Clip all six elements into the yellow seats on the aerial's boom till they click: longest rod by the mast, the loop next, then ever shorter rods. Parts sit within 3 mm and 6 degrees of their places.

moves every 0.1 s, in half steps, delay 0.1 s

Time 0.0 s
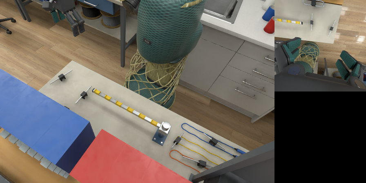C556 R439617404500600500422500562112e417559522

hold
B500500505
B500500517
B500500532
R504500496 B500500546
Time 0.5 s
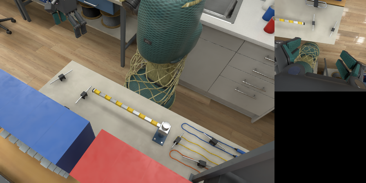C556 R442617400500600500420500560112e417559519

R504500496 B500500558
B500500565
R503500497 B500500568
B500500568
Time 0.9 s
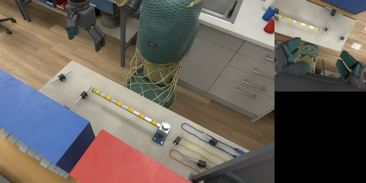C556 R463617380500600500410500544112e417559494

B500500563
B500500553
B500500540
R497498503 B500500526
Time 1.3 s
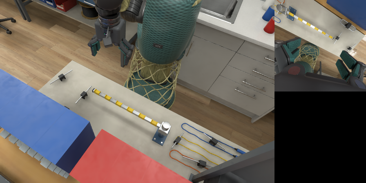C556 R489618364499600500404499527112e423559463

hold
R497500503
hold
hold
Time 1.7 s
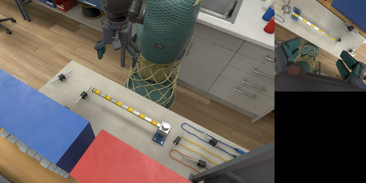C556 R491617363500600500403500525112e423559461

hold
hold
R503500500500500500460
R515508490500500500460
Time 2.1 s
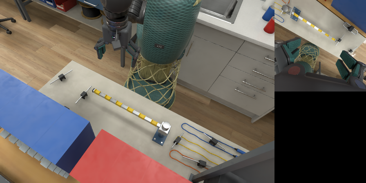C556 R491617363500600500403500525112e423559461

R532520476499500501460
R552532461496500501460
R567540451496502501473e543494442
R573544449496502501500e549498433
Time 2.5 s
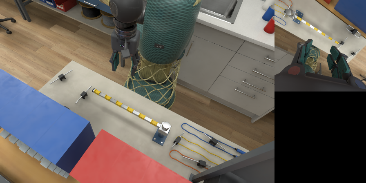C556 R500623357499600498403499525052e428557456

R576546446494500500500e553498435
R576546446494502500500e557500436
R577546447494502500500e560502436
R577546444493500501500e560506436
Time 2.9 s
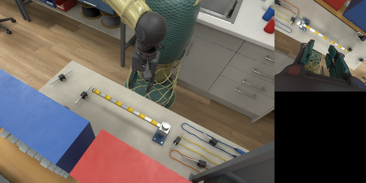C556 R516633345498600496404499527046e441557441

R576546446493500501500e563508436
R576548446494502500500e566510439
R576548446494502500500e566514439
R576546446494502500500e567518440
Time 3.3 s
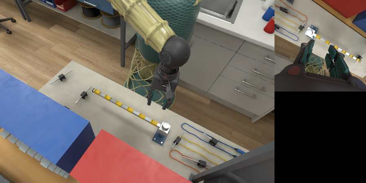C556 R533643333497600492404499527046e455558427

R576546446493500501500e570520443
R576546446493500501500e572524444
R576546446494502500500e572528447
R576546446494502500500e573532449
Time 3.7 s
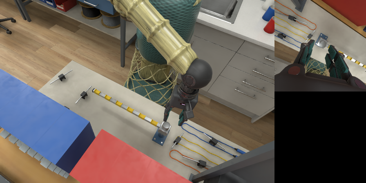C556 R550653321496599489404499528046e471563414

R576546446493500501500e573534451
R576546446493500501500e575536453
R575548444494502500500e576540454
R575546444493502499500e576544457
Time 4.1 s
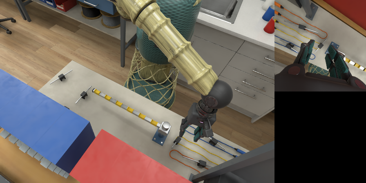C556 R566663310494599486404499529046e488571403

R576546446492500500500e576548460
R573546449493500501500e577552461
R569546450494502500500e573554465
R546544461e551544474
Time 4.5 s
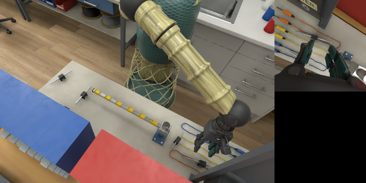C556 R583673298494598482405499530046e505582394

R524538476497500500500e528530486
R508520489e510516493
R503506497497500500500
hold
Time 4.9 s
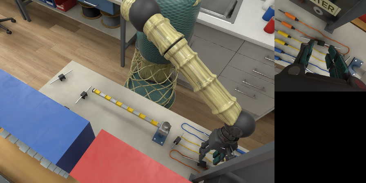C556 R588680293494598481405500530046e513590389

R501498501
R499500501
hold
hold
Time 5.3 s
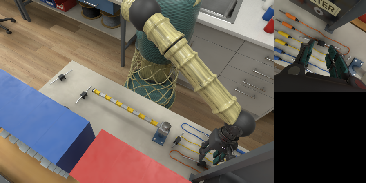C556 R588680293494598480405500530046e513589389

hold
R496514493
R491528486
R491544483
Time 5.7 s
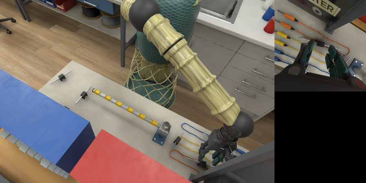C556 R587683292494598480405500530046e513591388

R494550486
R497544489e500528486
R499528493
R497514497
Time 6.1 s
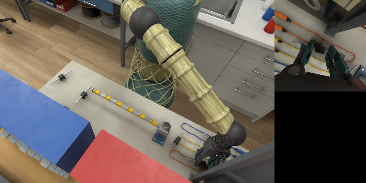C556 R586692289494598480405500530046e514596386

hold
hold
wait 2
R501500501500500500460
R501500501500500500460
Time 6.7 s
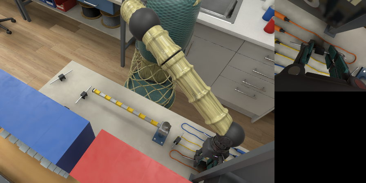C556 R586693289494598480405500530046e514597385

R500500500500500500460
R500500500500500500468
hold
hold
R500488503
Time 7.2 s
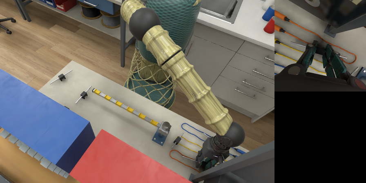C556 R586693289494598480405500530027e514597385

R501466507
R496440516500494500500
R483420528501484501500e461454523
R468420536503476500500
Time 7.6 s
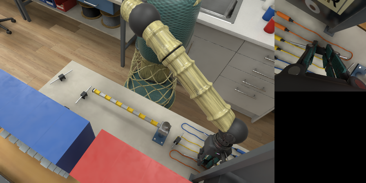C556 R586686291494598480404500528027e513592388

R454436539506468500500
R449454537506464500500
R449466534506462500500
R447470534506462500500e414488516
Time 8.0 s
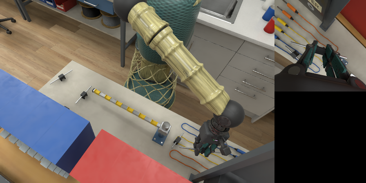C556 R576671300499598481400499503027e494581394

R444472534503462500500e412492518
R445474536503462500500e418494520
R448474536503462500500e422496522
R449472534503462500500e421498523
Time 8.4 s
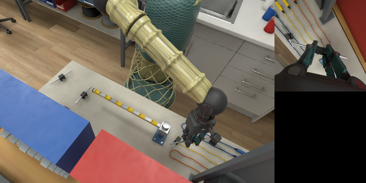C556 R565665307503599483403499477027e479580397

R447472534501462499500e422502525
R445472533501462499500e424504526
R447472534501462499500e425508527
R449472534501462499500e427508529
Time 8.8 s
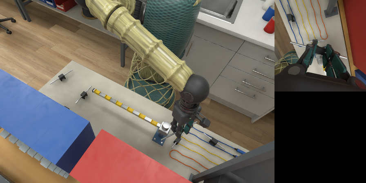C556 R552658315509599486415500447027e458580405

R447474534499462499500e427512529
R447478534499462499500e428514530
R447488534499464499500e431520527
R451510533499466499500
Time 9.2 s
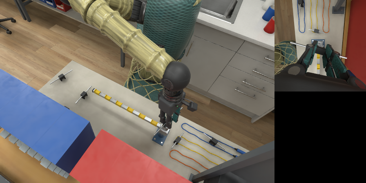C556 R541653322514598487432500427027e446582410

R455542531499466499500
R468560521499474499500
R485558510e473534496
R497542503e489524492
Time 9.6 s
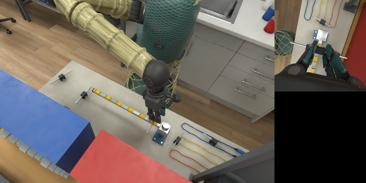C556 R532660328518598490451500413027e433588413

R500518500500500500500e497508497
hold
hold
hold
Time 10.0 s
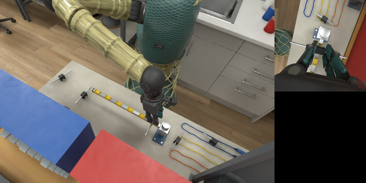C556 R531666328518598490452500412027e432591412

hold
hold
R501500501
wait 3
R506512500
R510526499500498500500
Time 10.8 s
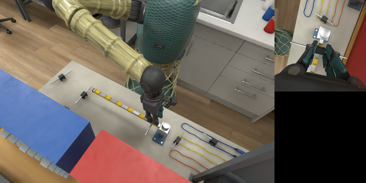C556 R531666328518598490452500412027e432591412

R507532499
R503528500
R501526501
R503526500e497516492
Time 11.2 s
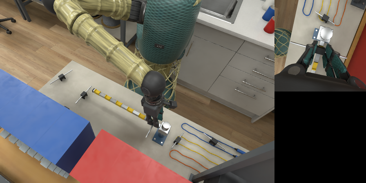C556 R532672328518598490452500412027e432593411

R506522500
hold
hold
R506508500
R503496500
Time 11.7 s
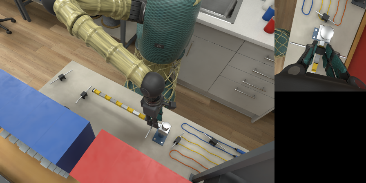C556 R532673328518598489452499412027e432594410

R503494500
hold
R503494500501500499500
hold
R503494500500500500531
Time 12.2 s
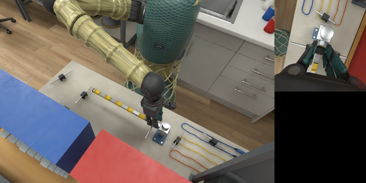C556 R532673328518598490452500412027e432594410

hold
hold
hold
R499496501
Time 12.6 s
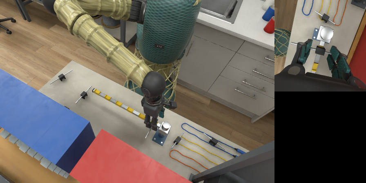C556 R532673328518598490452500412058e432593410

R497478503
R489462506
R456460510501500501500e472494529
R424470515503500503500e452502540
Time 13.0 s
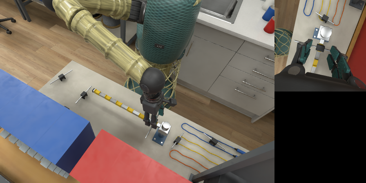C556 R528666329518598490452500412058e429591414

R405488516504500504500e447506546
R398500518503500506500e445510547
R398506518503500506500e445514547
R394508516504500507500e448514547
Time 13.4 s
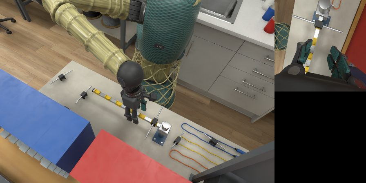C556 R509665332515599492452500412058e420593422

R393510518504500507500e451516547
R395508518504500507500e455514548
R395508518504500507500e458514548
R397508516503500506500e459516547
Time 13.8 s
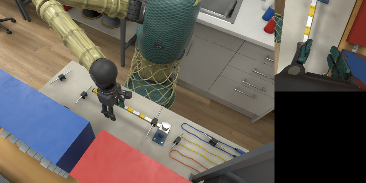C556 R486667336511599494452500412058e408596433

R395508515503500506500e461516546
R394506516504500507500e465516544
R395506518504500507500e468516544
R397506519503500508500e469518543
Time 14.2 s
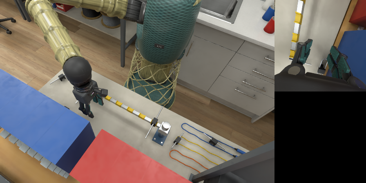C556 R459668340507600497452501412058e397601446

R397506516503500508500e471518541
R397508516504500507500e473518538
R398514515504500507500e478518534
R407520515503500506500e479518533
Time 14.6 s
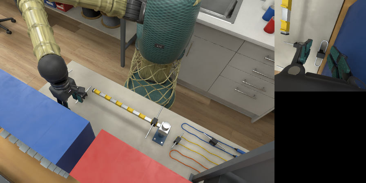C556 R436671343502600499452500412058e391606455

R436528510501500504500e485518521
R469536506e490518507
R493524501
R500506500
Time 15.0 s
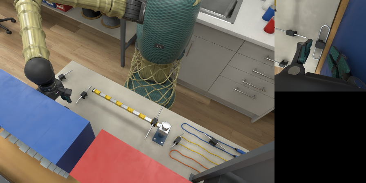C556 R427677344501600500452501412058e388609458

hold
hold
hold
hold
hold
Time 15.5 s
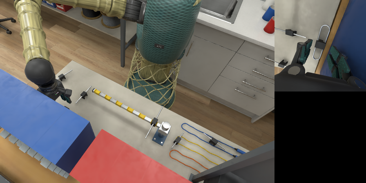C556 R427677344501600500452500412058e388609458

hold
hold
R503498500
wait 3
R501514499
R501530499
R501542499
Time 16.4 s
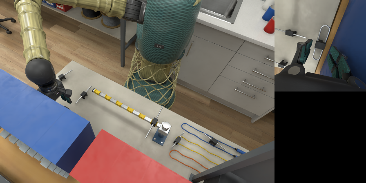C556 R427678344501600500452500412058e388609457

R501546501501502501500
R501540501
R503526500
R501512499
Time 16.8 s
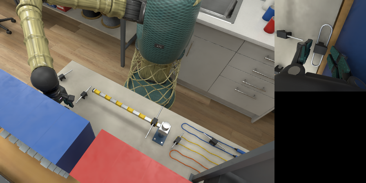C556 R427688344500600501451501413058e388612456

Re496510501
hold
R501500501
hold
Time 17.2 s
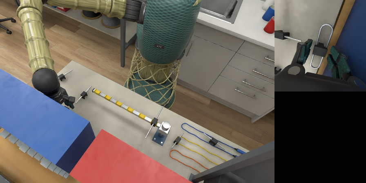C556 R427689344500600500451500413058e388613456

hold
R500498500500500500460
R500498500500500500460
R501500501500500500460
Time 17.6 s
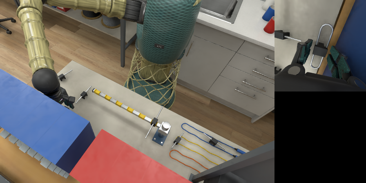C556 R427689344500600500451500413052e388613456

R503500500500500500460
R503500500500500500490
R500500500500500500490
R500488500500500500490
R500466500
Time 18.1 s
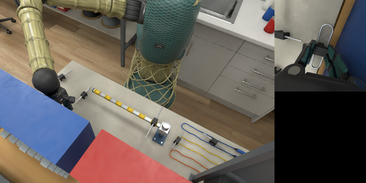C556 R427689344500600501451500413039e388613456

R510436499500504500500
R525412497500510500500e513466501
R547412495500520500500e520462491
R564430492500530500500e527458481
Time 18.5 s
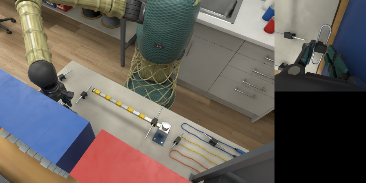C556 R431674344500600500446500416039e390606456

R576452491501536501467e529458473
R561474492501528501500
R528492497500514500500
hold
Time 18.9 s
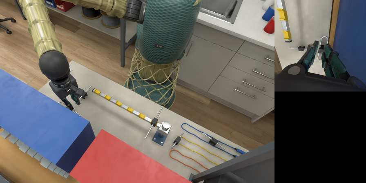C556 R444665342499600500429500429000e395599452

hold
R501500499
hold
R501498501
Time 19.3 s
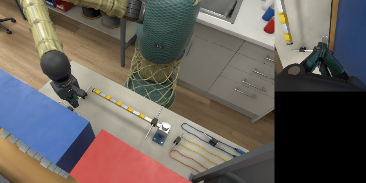C556 R444665342500600500429500430000e395599452

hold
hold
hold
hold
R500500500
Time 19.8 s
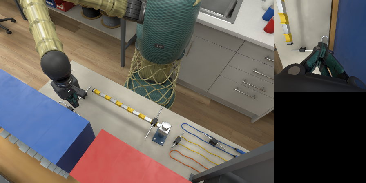C556 R444665342500600500429500430000e395599452

hold
R500494500500500500540
R501478501500500500540
R493478501500496500540
R473506504500488500539
R455538509500484500500
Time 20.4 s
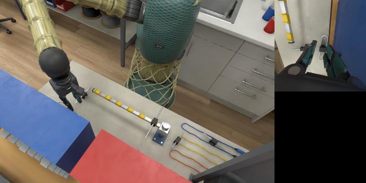C556 R443662343500600500431500428044e394599453

R449556509500482500500e475538517
R458556509500484500500e477538514
R476546504500490500500e486526506
R492530503e493514501
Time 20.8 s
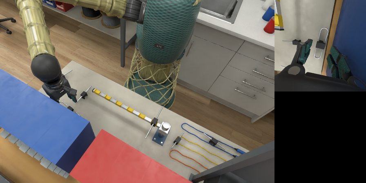C556 R432674344500600500440500420058e390606456

R500514500499498501500
hold
hold
R501500501
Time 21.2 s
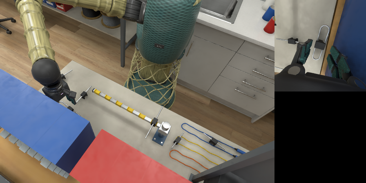C556 R432677344500600500441500419058e390607456

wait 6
R499500501
hold
hold
R503498500
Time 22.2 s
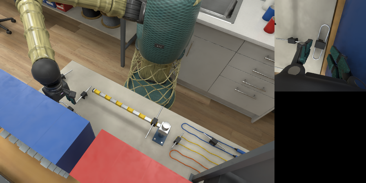C556 R431677345500600500441500419058e389607457

R503500500
R503510500
R503526500
R503538500
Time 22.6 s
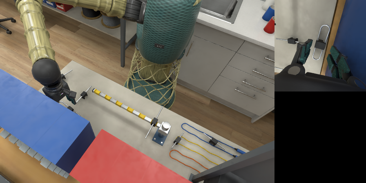C556 R432678345500600500441500419058e389607457

R503544500
R501538501e496516496
R500530500e496516496
R500516500e497510497
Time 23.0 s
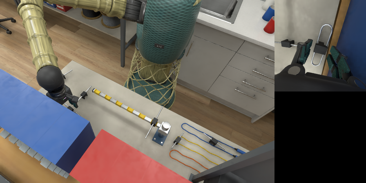C556 R432687345500600500441500419058e389611455

R501504501
hold
hold
R501498499500500500460
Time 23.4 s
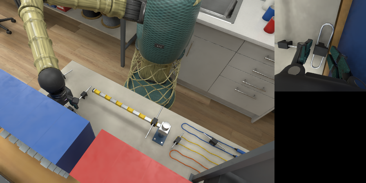C556 R432689345500600500441500419058e388611455

R501500499500500500460
R503500500500500500460
R501498501500500500490
R500498500500500500490
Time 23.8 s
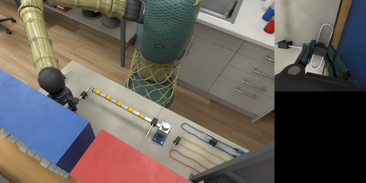C556 R432689345500600500441500419039e388611455

R500482500500500500490
R503462500
R513434498500504500500
R523416497501510501500e514468497
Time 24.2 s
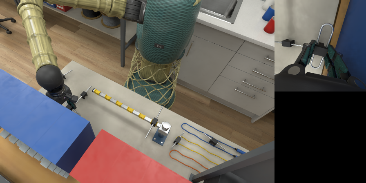C556 R432683345500600500441500419039e389610456

R542418494501520501500e520464489
R562434491500530500500e528458480
R575452490500534500500e532460473
R576470491500534500500e532464470
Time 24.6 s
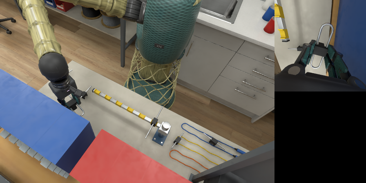C556 R443667343500600500427499431039e393601454

R576482491500536500500e531468469
R576488491501536499500e532470467
R576492491501534499500e535472467
R576492491500534500500e537472469
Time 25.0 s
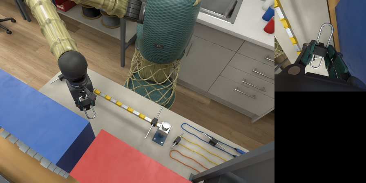C556 R459664342499600500411500453039e401594447

R576490491499536499500e537470469
R576490491499536499500e539468469
R576492491500536500500e542470469
R575492490500534500500e545472469
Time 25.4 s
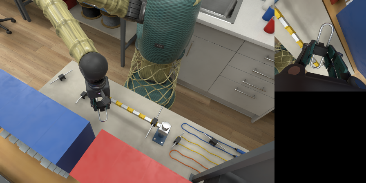C556 R476662340499600500402499479039e410587440

R575490490500534500500e546470470
R575490492499536499500e548470471
R575492492500536497500e551470471
R575492492501534499500e554470471
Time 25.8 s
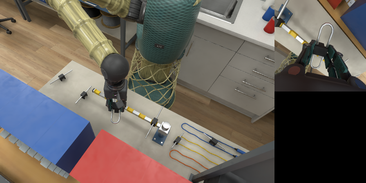C556 R493660338500600500400500507039e420580433

R576492491500534500500e555472470
R576492491500536500500e556474471
R573496491500536500500e556476474
R571502491499532499500e556478474
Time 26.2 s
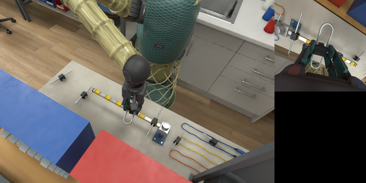C556 R509659336499600501406499533039e433574426

R554516494499524499500e541488478
R531528497500514500500e522500483
R511524500500506500500
R503510500
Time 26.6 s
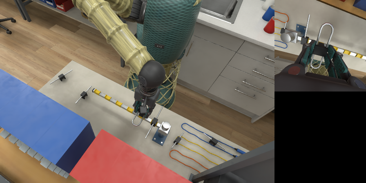C556 R519663335499600501412499548039e443571421

hold
hold
hold
hold
hold
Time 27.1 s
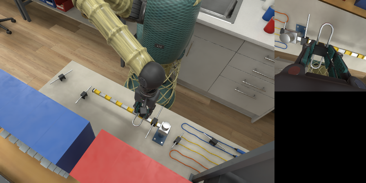C556 R519664335500600500412499548039e443571421

R500506500
R500516500
R500522500
R500526500500502500500
R500528500
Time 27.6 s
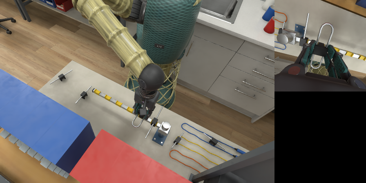C556 R519667335500600500412499548039e443572420

R500528500
R500520500e494510494
hold
hold
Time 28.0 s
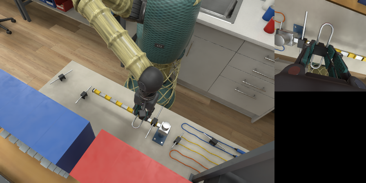C556 R519670335500600500413500549039e443573419

R500506500
R500496500
R500494500
hold
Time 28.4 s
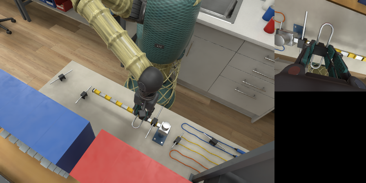C556 R519670335500600500413500549039e443573419

hold
R503494500500500500515
hold
hold
hold
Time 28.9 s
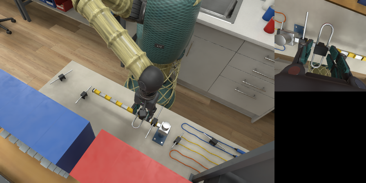C556 R519669335500600500413500549054e443572419

R500490500
R499468501
R482460513500502500500e482490524
R449470532500504500500e454494544
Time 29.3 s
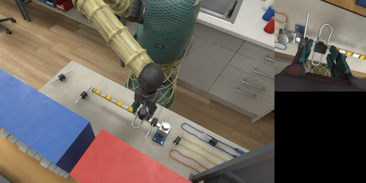C556 R519664336500600500413500549054e443571421

R421486546500504500500e435496560
R410498552500504500500e430500566
R411506553500506500500e431504567
R411510553501506501500e433510568
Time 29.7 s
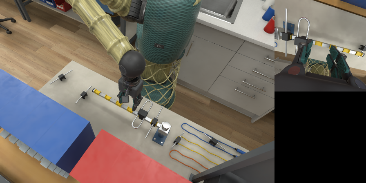C556 R502662345500600499414500552054e430570432

R409510556503506500500e436514571
R409510556e436516574
R410508554501504501500e437518575
R410508554501506501500e441522577
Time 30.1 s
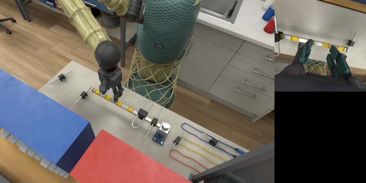C556 R479665359501600500417501556054e412574453

R410510554501506501500e441528580
R409510556501506501500e444532580
R408508553501506501500e447534582
R408508553501506501500e450540582
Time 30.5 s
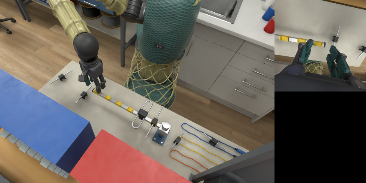C556 R459667370501600500419501559054e398582471

R410508554501506501500e451544584
R409508556500506503500e454550584
R407510554500506503500e458554582
R409510556501506501500e464558582
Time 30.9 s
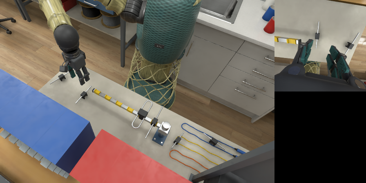C556 R438669382501600499422501563054e387593490

R410508554501506501500e467564579
R410508554503506503500e468570578
R411516553503504503500e471578572
R417530550501504501500e475586562
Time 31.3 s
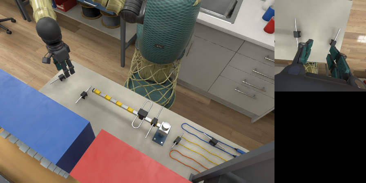C556 R419671394501600500425501566054e380610508

R438542537501504501500e478584545
R468546519e483568520
R490536504e492538500
R500516500
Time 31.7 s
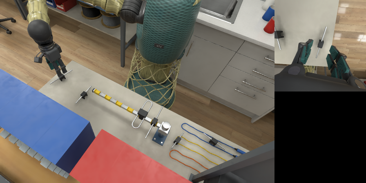C556 R410680399501600500426501567054e376624514

hold
hold
hold
hold
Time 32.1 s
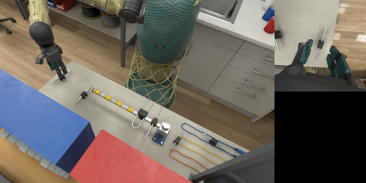C556 R410681399500600500426500567054e376625514

hold
hold
hold
hold
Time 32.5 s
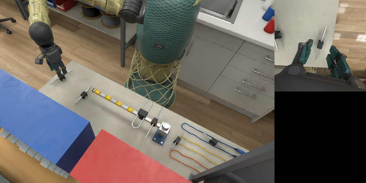C556 R410681399500600500426500567054e376625514

R500512500500500500484e497514497
R501526499e493530499
R501536499e494526497
R501538499
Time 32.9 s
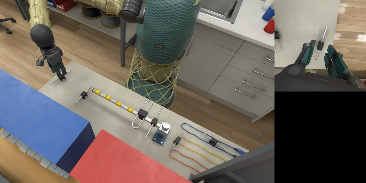C556 R410685399500600500426500567038e375628514

R503532500
R501524501
hold
hold
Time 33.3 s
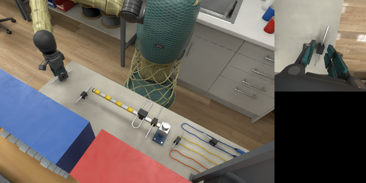C556 R410691399500600500426500567038e375631513

hold
R503500500501502501462
hold
R501500499500500500500
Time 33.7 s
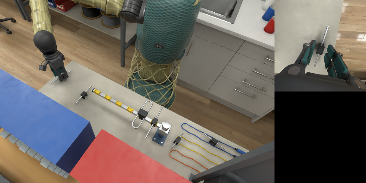C556 R410691399500600501426500568034e375631513

hold
R500494500
R501476501
R504454499
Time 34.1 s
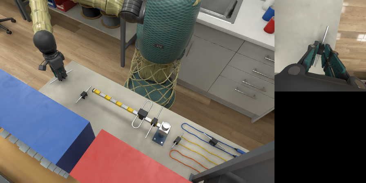C556 R410689399500600500426500567019e375630513

R514428491
R528412483500498500500
R552418470500496500500e515428459
R570436457500494500500e521418442
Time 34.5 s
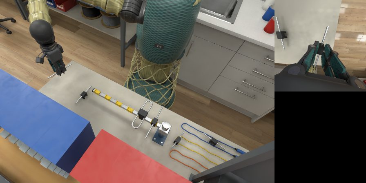C556 R416673395500600500425500566019e377619508

R584460448500494500500e526414430
R590478446500494500500e529420425
R594486444499494499500e532428419
R596490443499492499500e536434418
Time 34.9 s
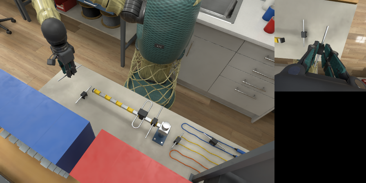C556 R433667385499600501423499563019e382604496

R594492444499492499500e540442416
R593492443499494499500e543448416
R593490443499494499500e545452415
R594492444499494499500e547456415
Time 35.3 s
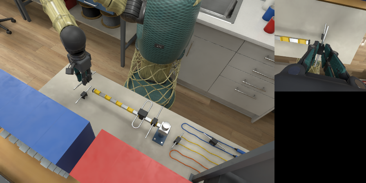C556 R453665373499600501419499559019e392590477

R594494444499494499500e552462416
R594492444499492499500e555468419
R594492444499492499500e557472419
R593492443499494499500e559474420
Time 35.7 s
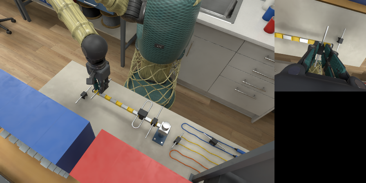C556 R476662360499600501416499554019e407579454

R593492443499494499500e562478420
R593492443499494499500e564482423
R591496444499494499500e564488426
R587504448499494499500e562494432
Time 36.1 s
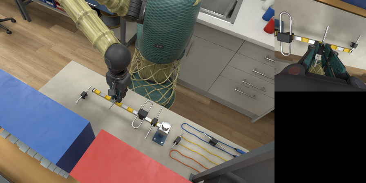C556 R494661349499600501414499551019e418576440

R559520463499496499500e542502449
R530532481499498499500e518510467
R508524494
hold
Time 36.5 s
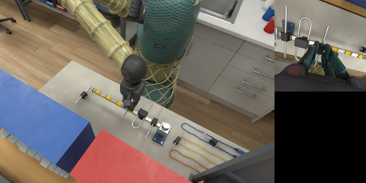C556 R506665343500600501413499549019e428575429

hold
hold
hold
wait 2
R500508500
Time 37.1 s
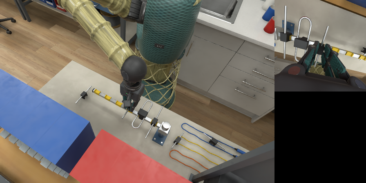C556 R506666343500600500413500549019e428576428

R500518500
R500524500
R500526500
R501528501
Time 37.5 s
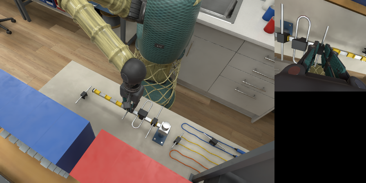C556 R505669343500600500413500549019e428577427

R500528500e497514492
R500522500
hold
hold
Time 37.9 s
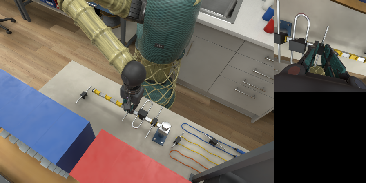C556 R506672343500600500413500549019e428578426

R500508500
R500498500
R503494500
hold
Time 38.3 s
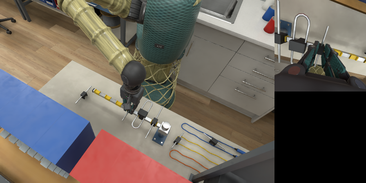C556 R506672343500600500413500549019e428578427

hold
R503494500500500500519
hold
hold
R500500500
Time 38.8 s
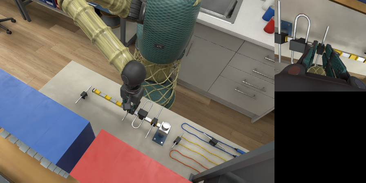C556 R506671343500600500413500549035e428577427

R499490501
R497470503
R476462513e479494527
R441474529e452504548
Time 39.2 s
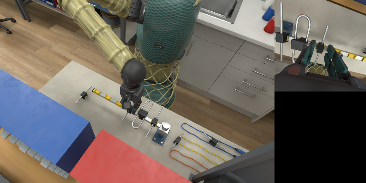C556 R505668343500600500413500549038e428576428

R411492542e435512566
R403500547e433516571
R404504546e434520573
R406504545e437524573
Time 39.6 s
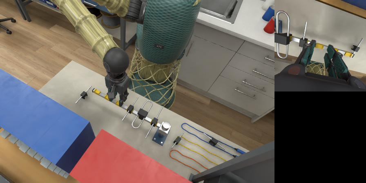C556 R488665351500600500413501549038e415578442

R404506546e440528573
R403506547e443530575
R404506546e445534575
R404506546e448538575
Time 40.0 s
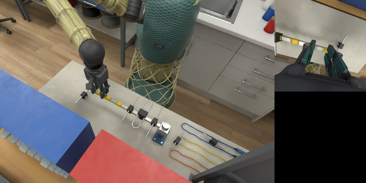C556 R467666361501600500413501549038e401584458

R413522543e455540568
R424546537e462544553
R448560524e471542530
R475556512
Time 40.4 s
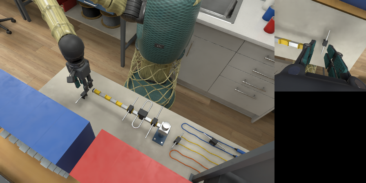C556 R446674370501600500413501549038e389596475

R494540503
hold
R503502500
hold
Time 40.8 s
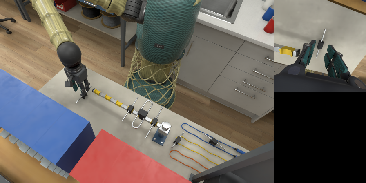C556 R445681371500600500413500549038e388598474

hold
hold
R500512500
R500526500500498500500
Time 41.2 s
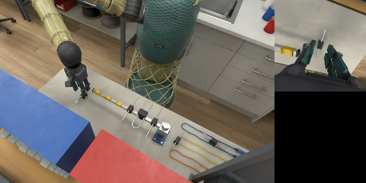C556 R445681371500600500413500549038e388598474

R500536500
R501538501e496516490
R501534501e494516492
R501526501e497510494
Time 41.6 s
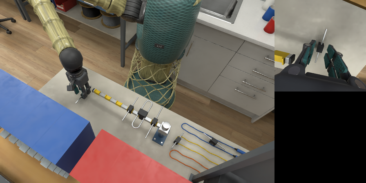C556 R444690371500600500412500548038e387601472

R501512501
hold
hold
R501500499500500500462
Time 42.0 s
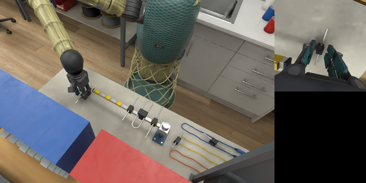C556 R445691371500600500412500548038e387601472

hold
hold
hold
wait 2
R500488500
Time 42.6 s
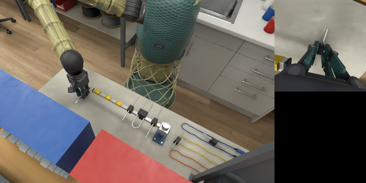C556 R445691371500600500412500548019e387601471

R500470500
R504446499
R511422497e510474510
R524412490e516468498
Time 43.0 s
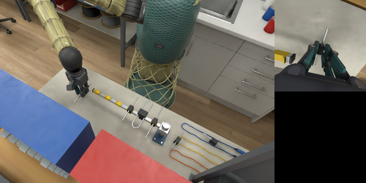C556 R445685371500600500412500548019e388599473

R538414481e525458483
R556426474e536452466
R573444465e543452450
R583462461e548456440
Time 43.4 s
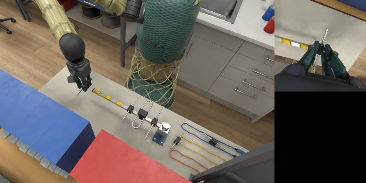C556 R453667368500600500412500548019e393590470

R587478460e549462433
R592488458e550468432
R593492457e555472430
R590498457e556476432
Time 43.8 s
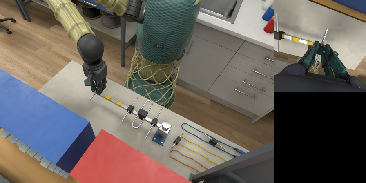C556 R472661359500600501412499548019e405581456

R587504460e555482433
R569516470e542492446
R539530483e521502464
R515528493e504508482
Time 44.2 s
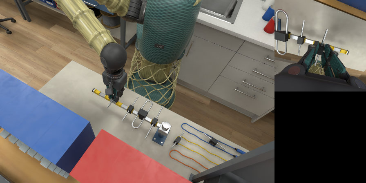C556 R491663351499600501412499548019e418577440

R501514499
hold
hold
hold
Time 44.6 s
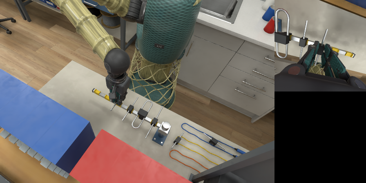C556 R492666350500600500412500548019e417578439

hold
hold
R503508500500502500500
R503516500
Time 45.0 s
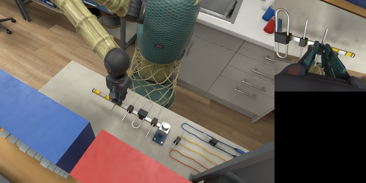C556 R492666350500600500412500548019e417578439

R501524501
R501528501
R501530501
R500528500e497512492
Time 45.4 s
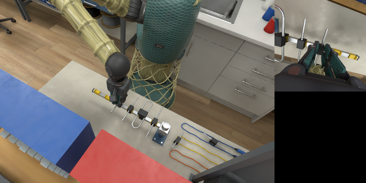C556 R492672350500600500413500548019e418578438

R500520500e496512493
hold
hold
hold
R500508500
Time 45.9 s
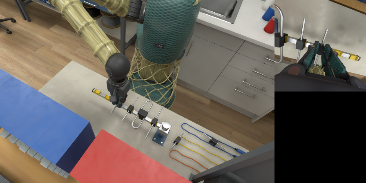C556 R492672350500600500413500549019e417579437

R501496501
R503494500
hold
hold
R503494500500500500519
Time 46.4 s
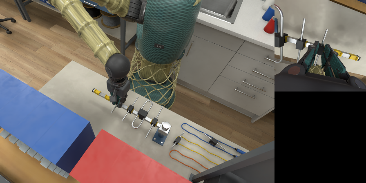C556 R492672350500600500413500549019e418579438

hold
hold
hold
R500488500
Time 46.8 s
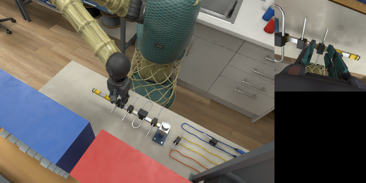C556 R492671350500600500413500548038e418578438

R500468500
R514446497500496500500e507488504
R537432488500488500500e523484491
R562444477500478500500e539482471
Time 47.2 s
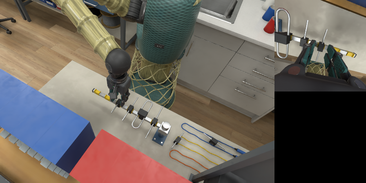C556 R493665350500600500412500547038e418577439

R585472471501470501500e553490449
R599496468501466501500e560500433
R603508467500466500500e563506430
R602510465499464499500e563510433
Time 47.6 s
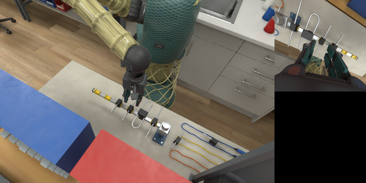C556 R513657344499600501403499525038e433575425

R600512467499464499500e565514434
R600512467499466499500e566516436
R602512468499466499500e567518437
R602512468499464499500e572522439
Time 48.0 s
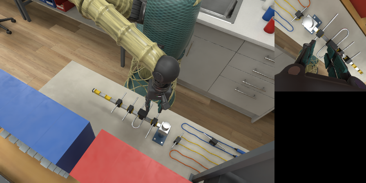C556 R535660336499600501400499499038e448578411

R602512465499464499500e574524441
R602512465499464499500e576526443
R600512467499464499500e577528447
R600514467499466499500e582530451
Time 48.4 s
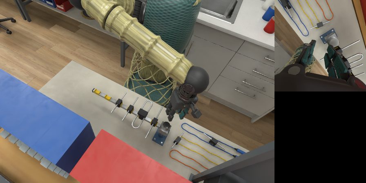C556 R555662330500600501403500475038e461582401

R600514467499466499500e584532454
R600512467497464500500e585534457
R600512467497464500500e587536460
R600512467499466499500e592538464
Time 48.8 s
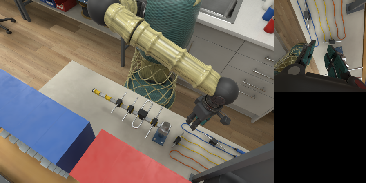C556 R580665322499600501415500447038e485591389

R600516467499466499500e593540468
R592530470499468499500e587544471
R576552474497472500500e573550474
R552564481497482500500
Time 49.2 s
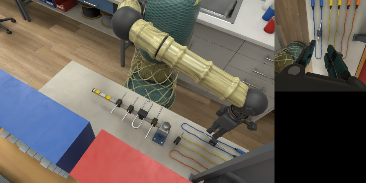C556 R599668316500600501429501429038e501598384

R524558490499492499500
R504540496
R497516500
hold
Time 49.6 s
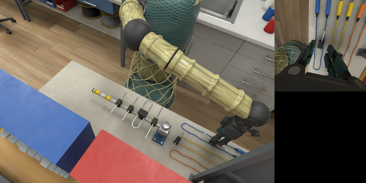C556 R606681314500600501436500423038e508606381

R500500500
hold
hold
hold
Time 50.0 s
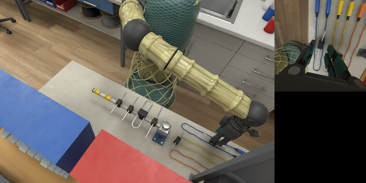C556 R606681314500600500436500423038e508606381

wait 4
R499500501
hold
hold
hold
R501512499
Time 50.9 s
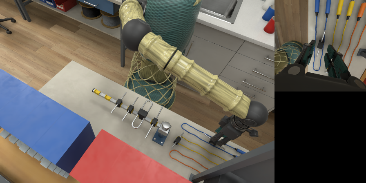C556 R606681314500600500436500423038e507606381

R500526497e500516494
R499536499e497522492
R499538499e499520493
R500532500e500516494
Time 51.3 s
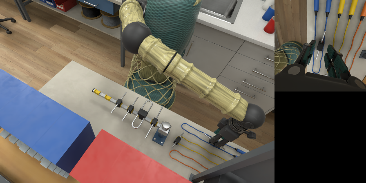C556 R605687314500600501436500423038e507610380

R501526501
R500514500
hold
hold
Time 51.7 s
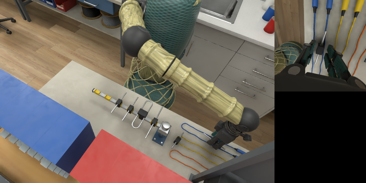C556 R605692313500600500436500423038e507611379

hold
R501500501500500500462
hold
hold
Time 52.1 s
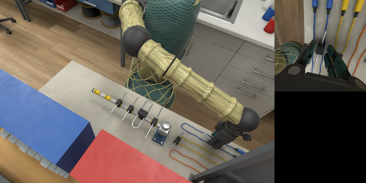C556 R606692314500600500436500423022e507611379

hold
R500496500
R500478500
R497454500
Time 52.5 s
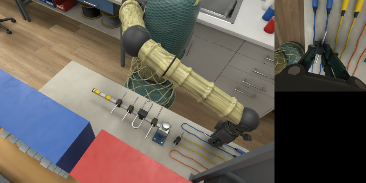C556 R606691314500600500436500423019e507611379

R492428503500502500500e490466513
R482410507500506500500e480456517
R461408514500512500500e462446522
R442418522500518500500e444444526
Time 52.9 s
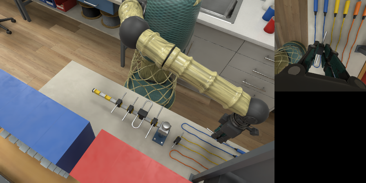C556 R603674315500600500433500426019e505604382

R422438527501522501500e427450529
R411456530501526501500e415454532
R406472533503530500500e410458535
R401482535503532500500e410464537
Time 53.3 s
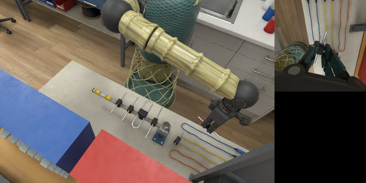C556 R585662321500600499421500439019e490592388

R398490535501532501500e410468540
R400492536501532501500e411472545
R398494538501532501500e414474547
R398494538503532500500e416476549
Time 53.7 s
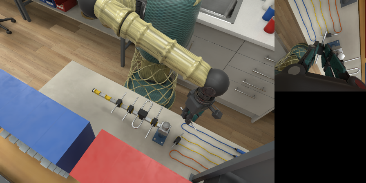C556 R563659328500600499408500460019e469584397

R400492536503532500500e418478552
R398492535501532501500e421480554
R400494536501530501500e424484557
R400494536501530501500e426484561
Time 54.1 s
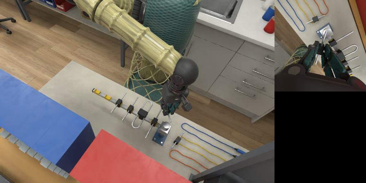C556 R541658336500600500402500483019e451579409

R397494536501532501500e428488564
R397492536501532501500e430490566
R400494536501532501500e433492566
R400494536501532501500e435494568
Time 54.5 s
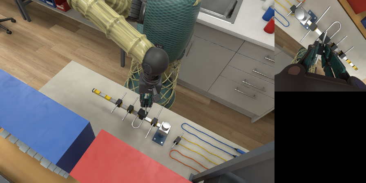C556 R519656344500600499400500506019e434576423

R400494536501532501500e437498570
R398492535501532501500e441502571
R398494535501532501500e443504573
R401502535501530501500e445510570
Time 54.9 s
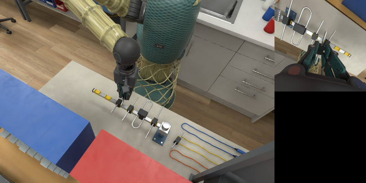C556 R497654351500600500405500530019e420576438

R413524532501526501500e450516557
R428548527501522501500e458522540
R458556514501514501500e475520517
R484548504e489516500
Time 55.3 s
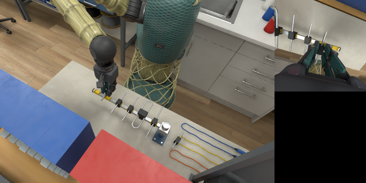C556 R479661357500600500412500547019e408580451

R499528501
hold
hold
hold
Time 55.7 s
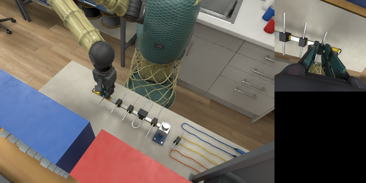C556 R478666358500600500412500548019e407582450

R501500499500502500500
hold
hold
R503506500
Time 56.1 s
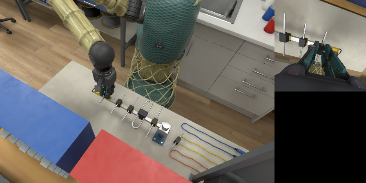C556 R478666358500600500413500549019e407582450

R506516500
R506524500
R503526500
R500528500
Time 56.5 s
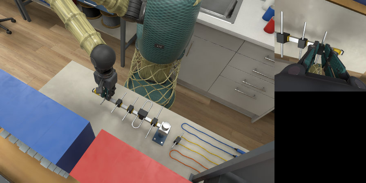C556 R479670358500600500413500549019e407582449

R500528500e494514492
R501522499
hold
R501520499
hold
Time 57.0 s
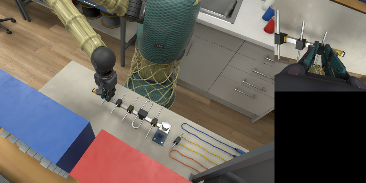C556 R479672358499600500413500549019e407583448

R501518499
R501508499
R500498500
R500494500
hold
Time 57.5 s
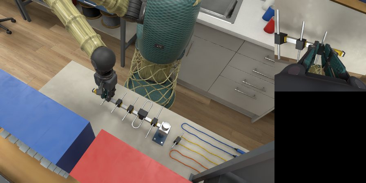C556 R479672358500600500413500549019e407583449

hold
R501494499500500500519
hold
hold
R501500501
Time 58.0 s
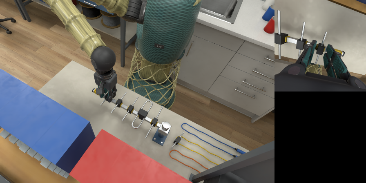C556 R479671358500600500413500549038e407583449

R501490501
R500470500
R511446494e507486504
R531430486501502499500e521476493
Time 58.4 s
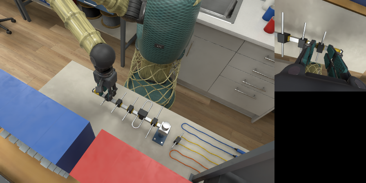C556 R479665358500600500413500549038e408581450

R551434471500504500500e542466474
R573452460500506500500e558466453
R589472453500506500500e567472437
R592488450500506500500e572478433
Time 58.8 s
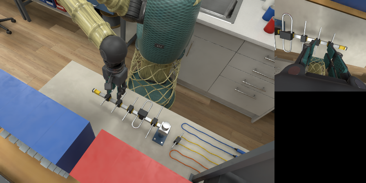C556 R492654351500600500415500552038e416575444

R592492450500506500500e573482434
R592492450500506500500e574486436
R593494451499506499500e574490439
R593494451499508499500e574492441
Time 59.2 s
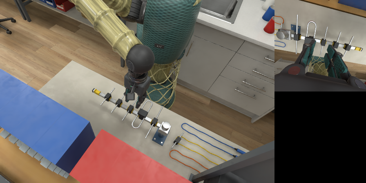C556 R512652340499600501417499556038e433571430

R592494450499508499500e577496441
R592492450499506499500e580500444
R592496450499506499500e580504447
R592502450497506500500e582508448
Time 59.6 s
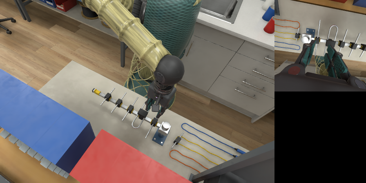C556 R532651329500600501420499560038e450570417

R590512451497506500500e582514448
R587526454499508499500e579522448
R577548458499506499500e572530450
R563568464499504499500e558536453
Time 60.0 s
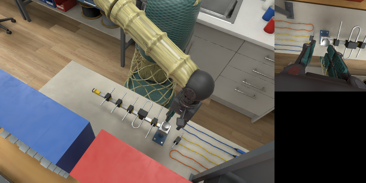C556 R552655319500600501424499565038e469573405

R546584473499504499500e542540457
R530594481e527540464
R515588493e514534472
R504568499e504526482
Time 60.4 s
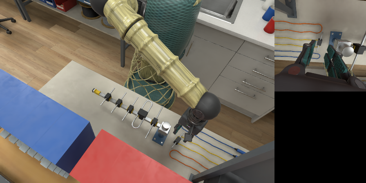C556 R562676314500600501425499566038e481583395

R500540500e499516490
R499516501
hold
hold
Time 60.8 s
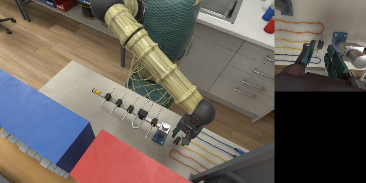C556 R562681314500600500425500566038e480586393

hold
hold
R500514500
R499526501
R497536500
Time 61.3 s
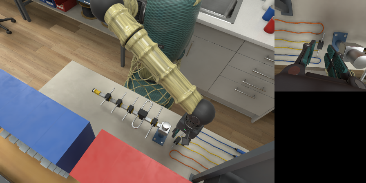C556 R562682314501600500425500566038e480586393

R500538500e500518489
R501534501e500518489
R500526500e501512493
R500512500e503504497
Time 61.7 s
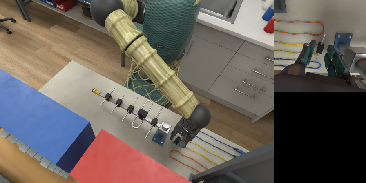C556 R562690314500600500425500566038e481590391

Re501502499
hold
hold
R500500500500500500462
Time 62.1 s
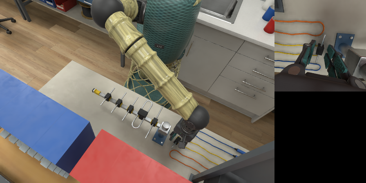C556 R562691314500600500425500566038e481590391

hold
hold
hold
R501496501
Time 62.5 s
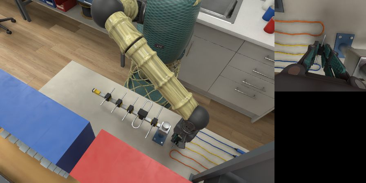C556 R562691314500600500425500566019e481590391

R501480501
R499456501
R496428501e493472518
R493410504e487466524
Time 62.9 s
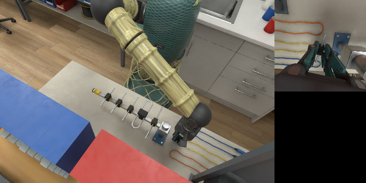C556 R561685314500600500425500566019e481587392

R483402509501498501500e482460530
R472402514e475458534
R459408522500498500500e462458541
R445420530500496500500e449462546
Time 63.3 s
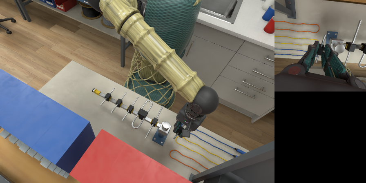C556 R555661317500600500424500565019e474576401

R434434539e440466550
R425446542501496501500e433472551
R417462545501494501500e425480553
R411476547503494500500e421484554
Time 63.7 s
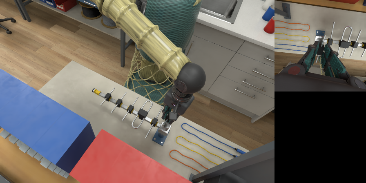C556 R539649326500600499422500562019e459570413

R410488549503494500500e420490556
R408498550501494501500e420498556
R408504550501494501500e421504557
R408506550501494501500e421506557
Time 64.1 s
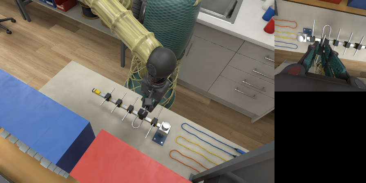C556 R519648337500600500419500559019e441569425

R408510550501494501500e423510559
R410510549500494500500e426512561
R408510550501494501500e428516564
R408510550501494501500e431520564
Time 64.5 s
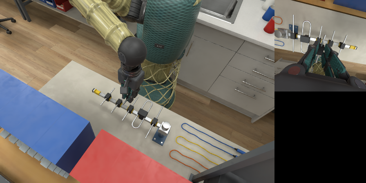C556 R501649346500600499417501555019e427571435

R410508549e431522567
R408508550501496501500e435526568
R408512550501494501500e437530570
R413518549501494501500e440534567
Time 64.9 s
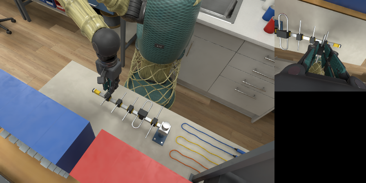C556 R481652357500600500415500552019e412576450

R425538542501494501500e448538553
R441558532501496501500e458540537
R466562517
R489548506
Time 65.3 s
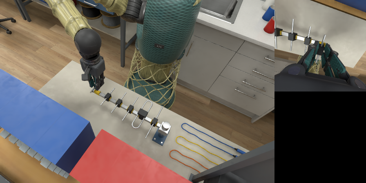C556 R465662365500600500413500549019e399586463

R501526501
hold
R501500501
R500500500
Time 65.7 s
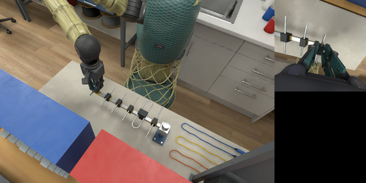C556 R465666365500600500413500549019e398586462

hold
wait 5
R503498500
hold
hold
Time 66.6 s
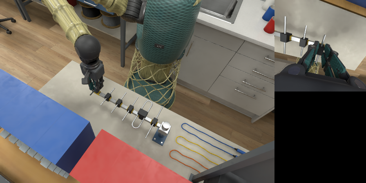C556 R465666365500600500413500549019e399586462

hold
R500508500
R500516500500498500500
R500522500
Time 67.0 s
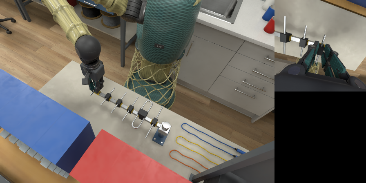C556 R465667365500600500413500549019e399586462

R500526500e493514493
R503530500
R503528500
R503520500
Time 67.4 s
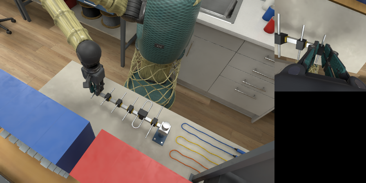C556 R465672365500600500412500548019e398588460

hold
hold
R501508501
R501496501
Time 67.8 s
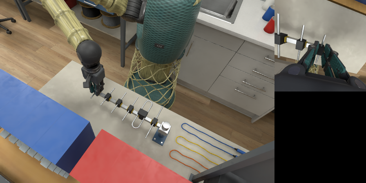C556 R465672365499600500412499548019e398588460

R501494501
hold
hold
R503494500500500500530
hold
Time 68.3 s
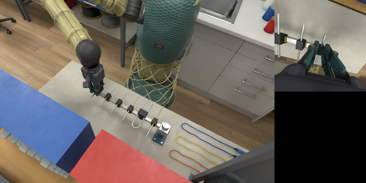C556 R465672365500600500412500548020e398588461

hold
hold
R500490500
R500468500e501494507
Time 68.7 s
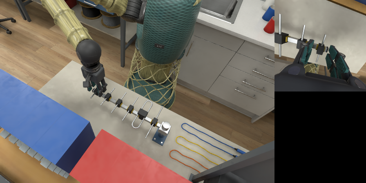C556 R465671365500600500412500548049e398587461

R503440503e503486514
R504416510e506478523
R509404525e506474534
R513410544e503476545
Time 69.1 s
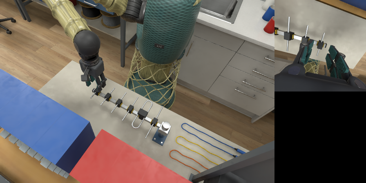C556 R465659366500600500412500548049e398585464

R515426551e502480544
R513446544e499486535
R509470528
hold
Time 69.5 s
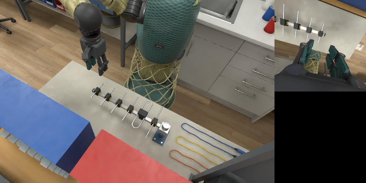C556 R468643376500600499412500548049e398580474

R501498501
hold
hold
hold
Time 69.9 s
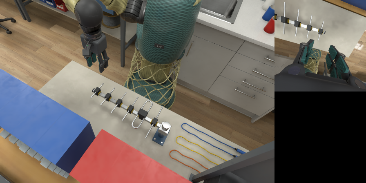C556 R468641377500600500412500548049e398580475

hold
hold
hold
hold
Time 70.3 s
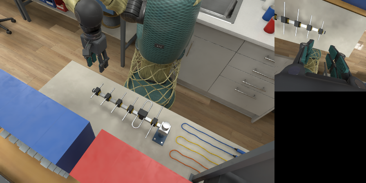C556 R468641377500600500412500548049e398580475

hold
hold
hold
hold
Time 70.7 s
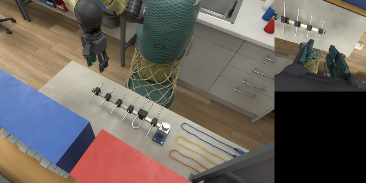C556 R468641377500600500412500548049e398580475

done
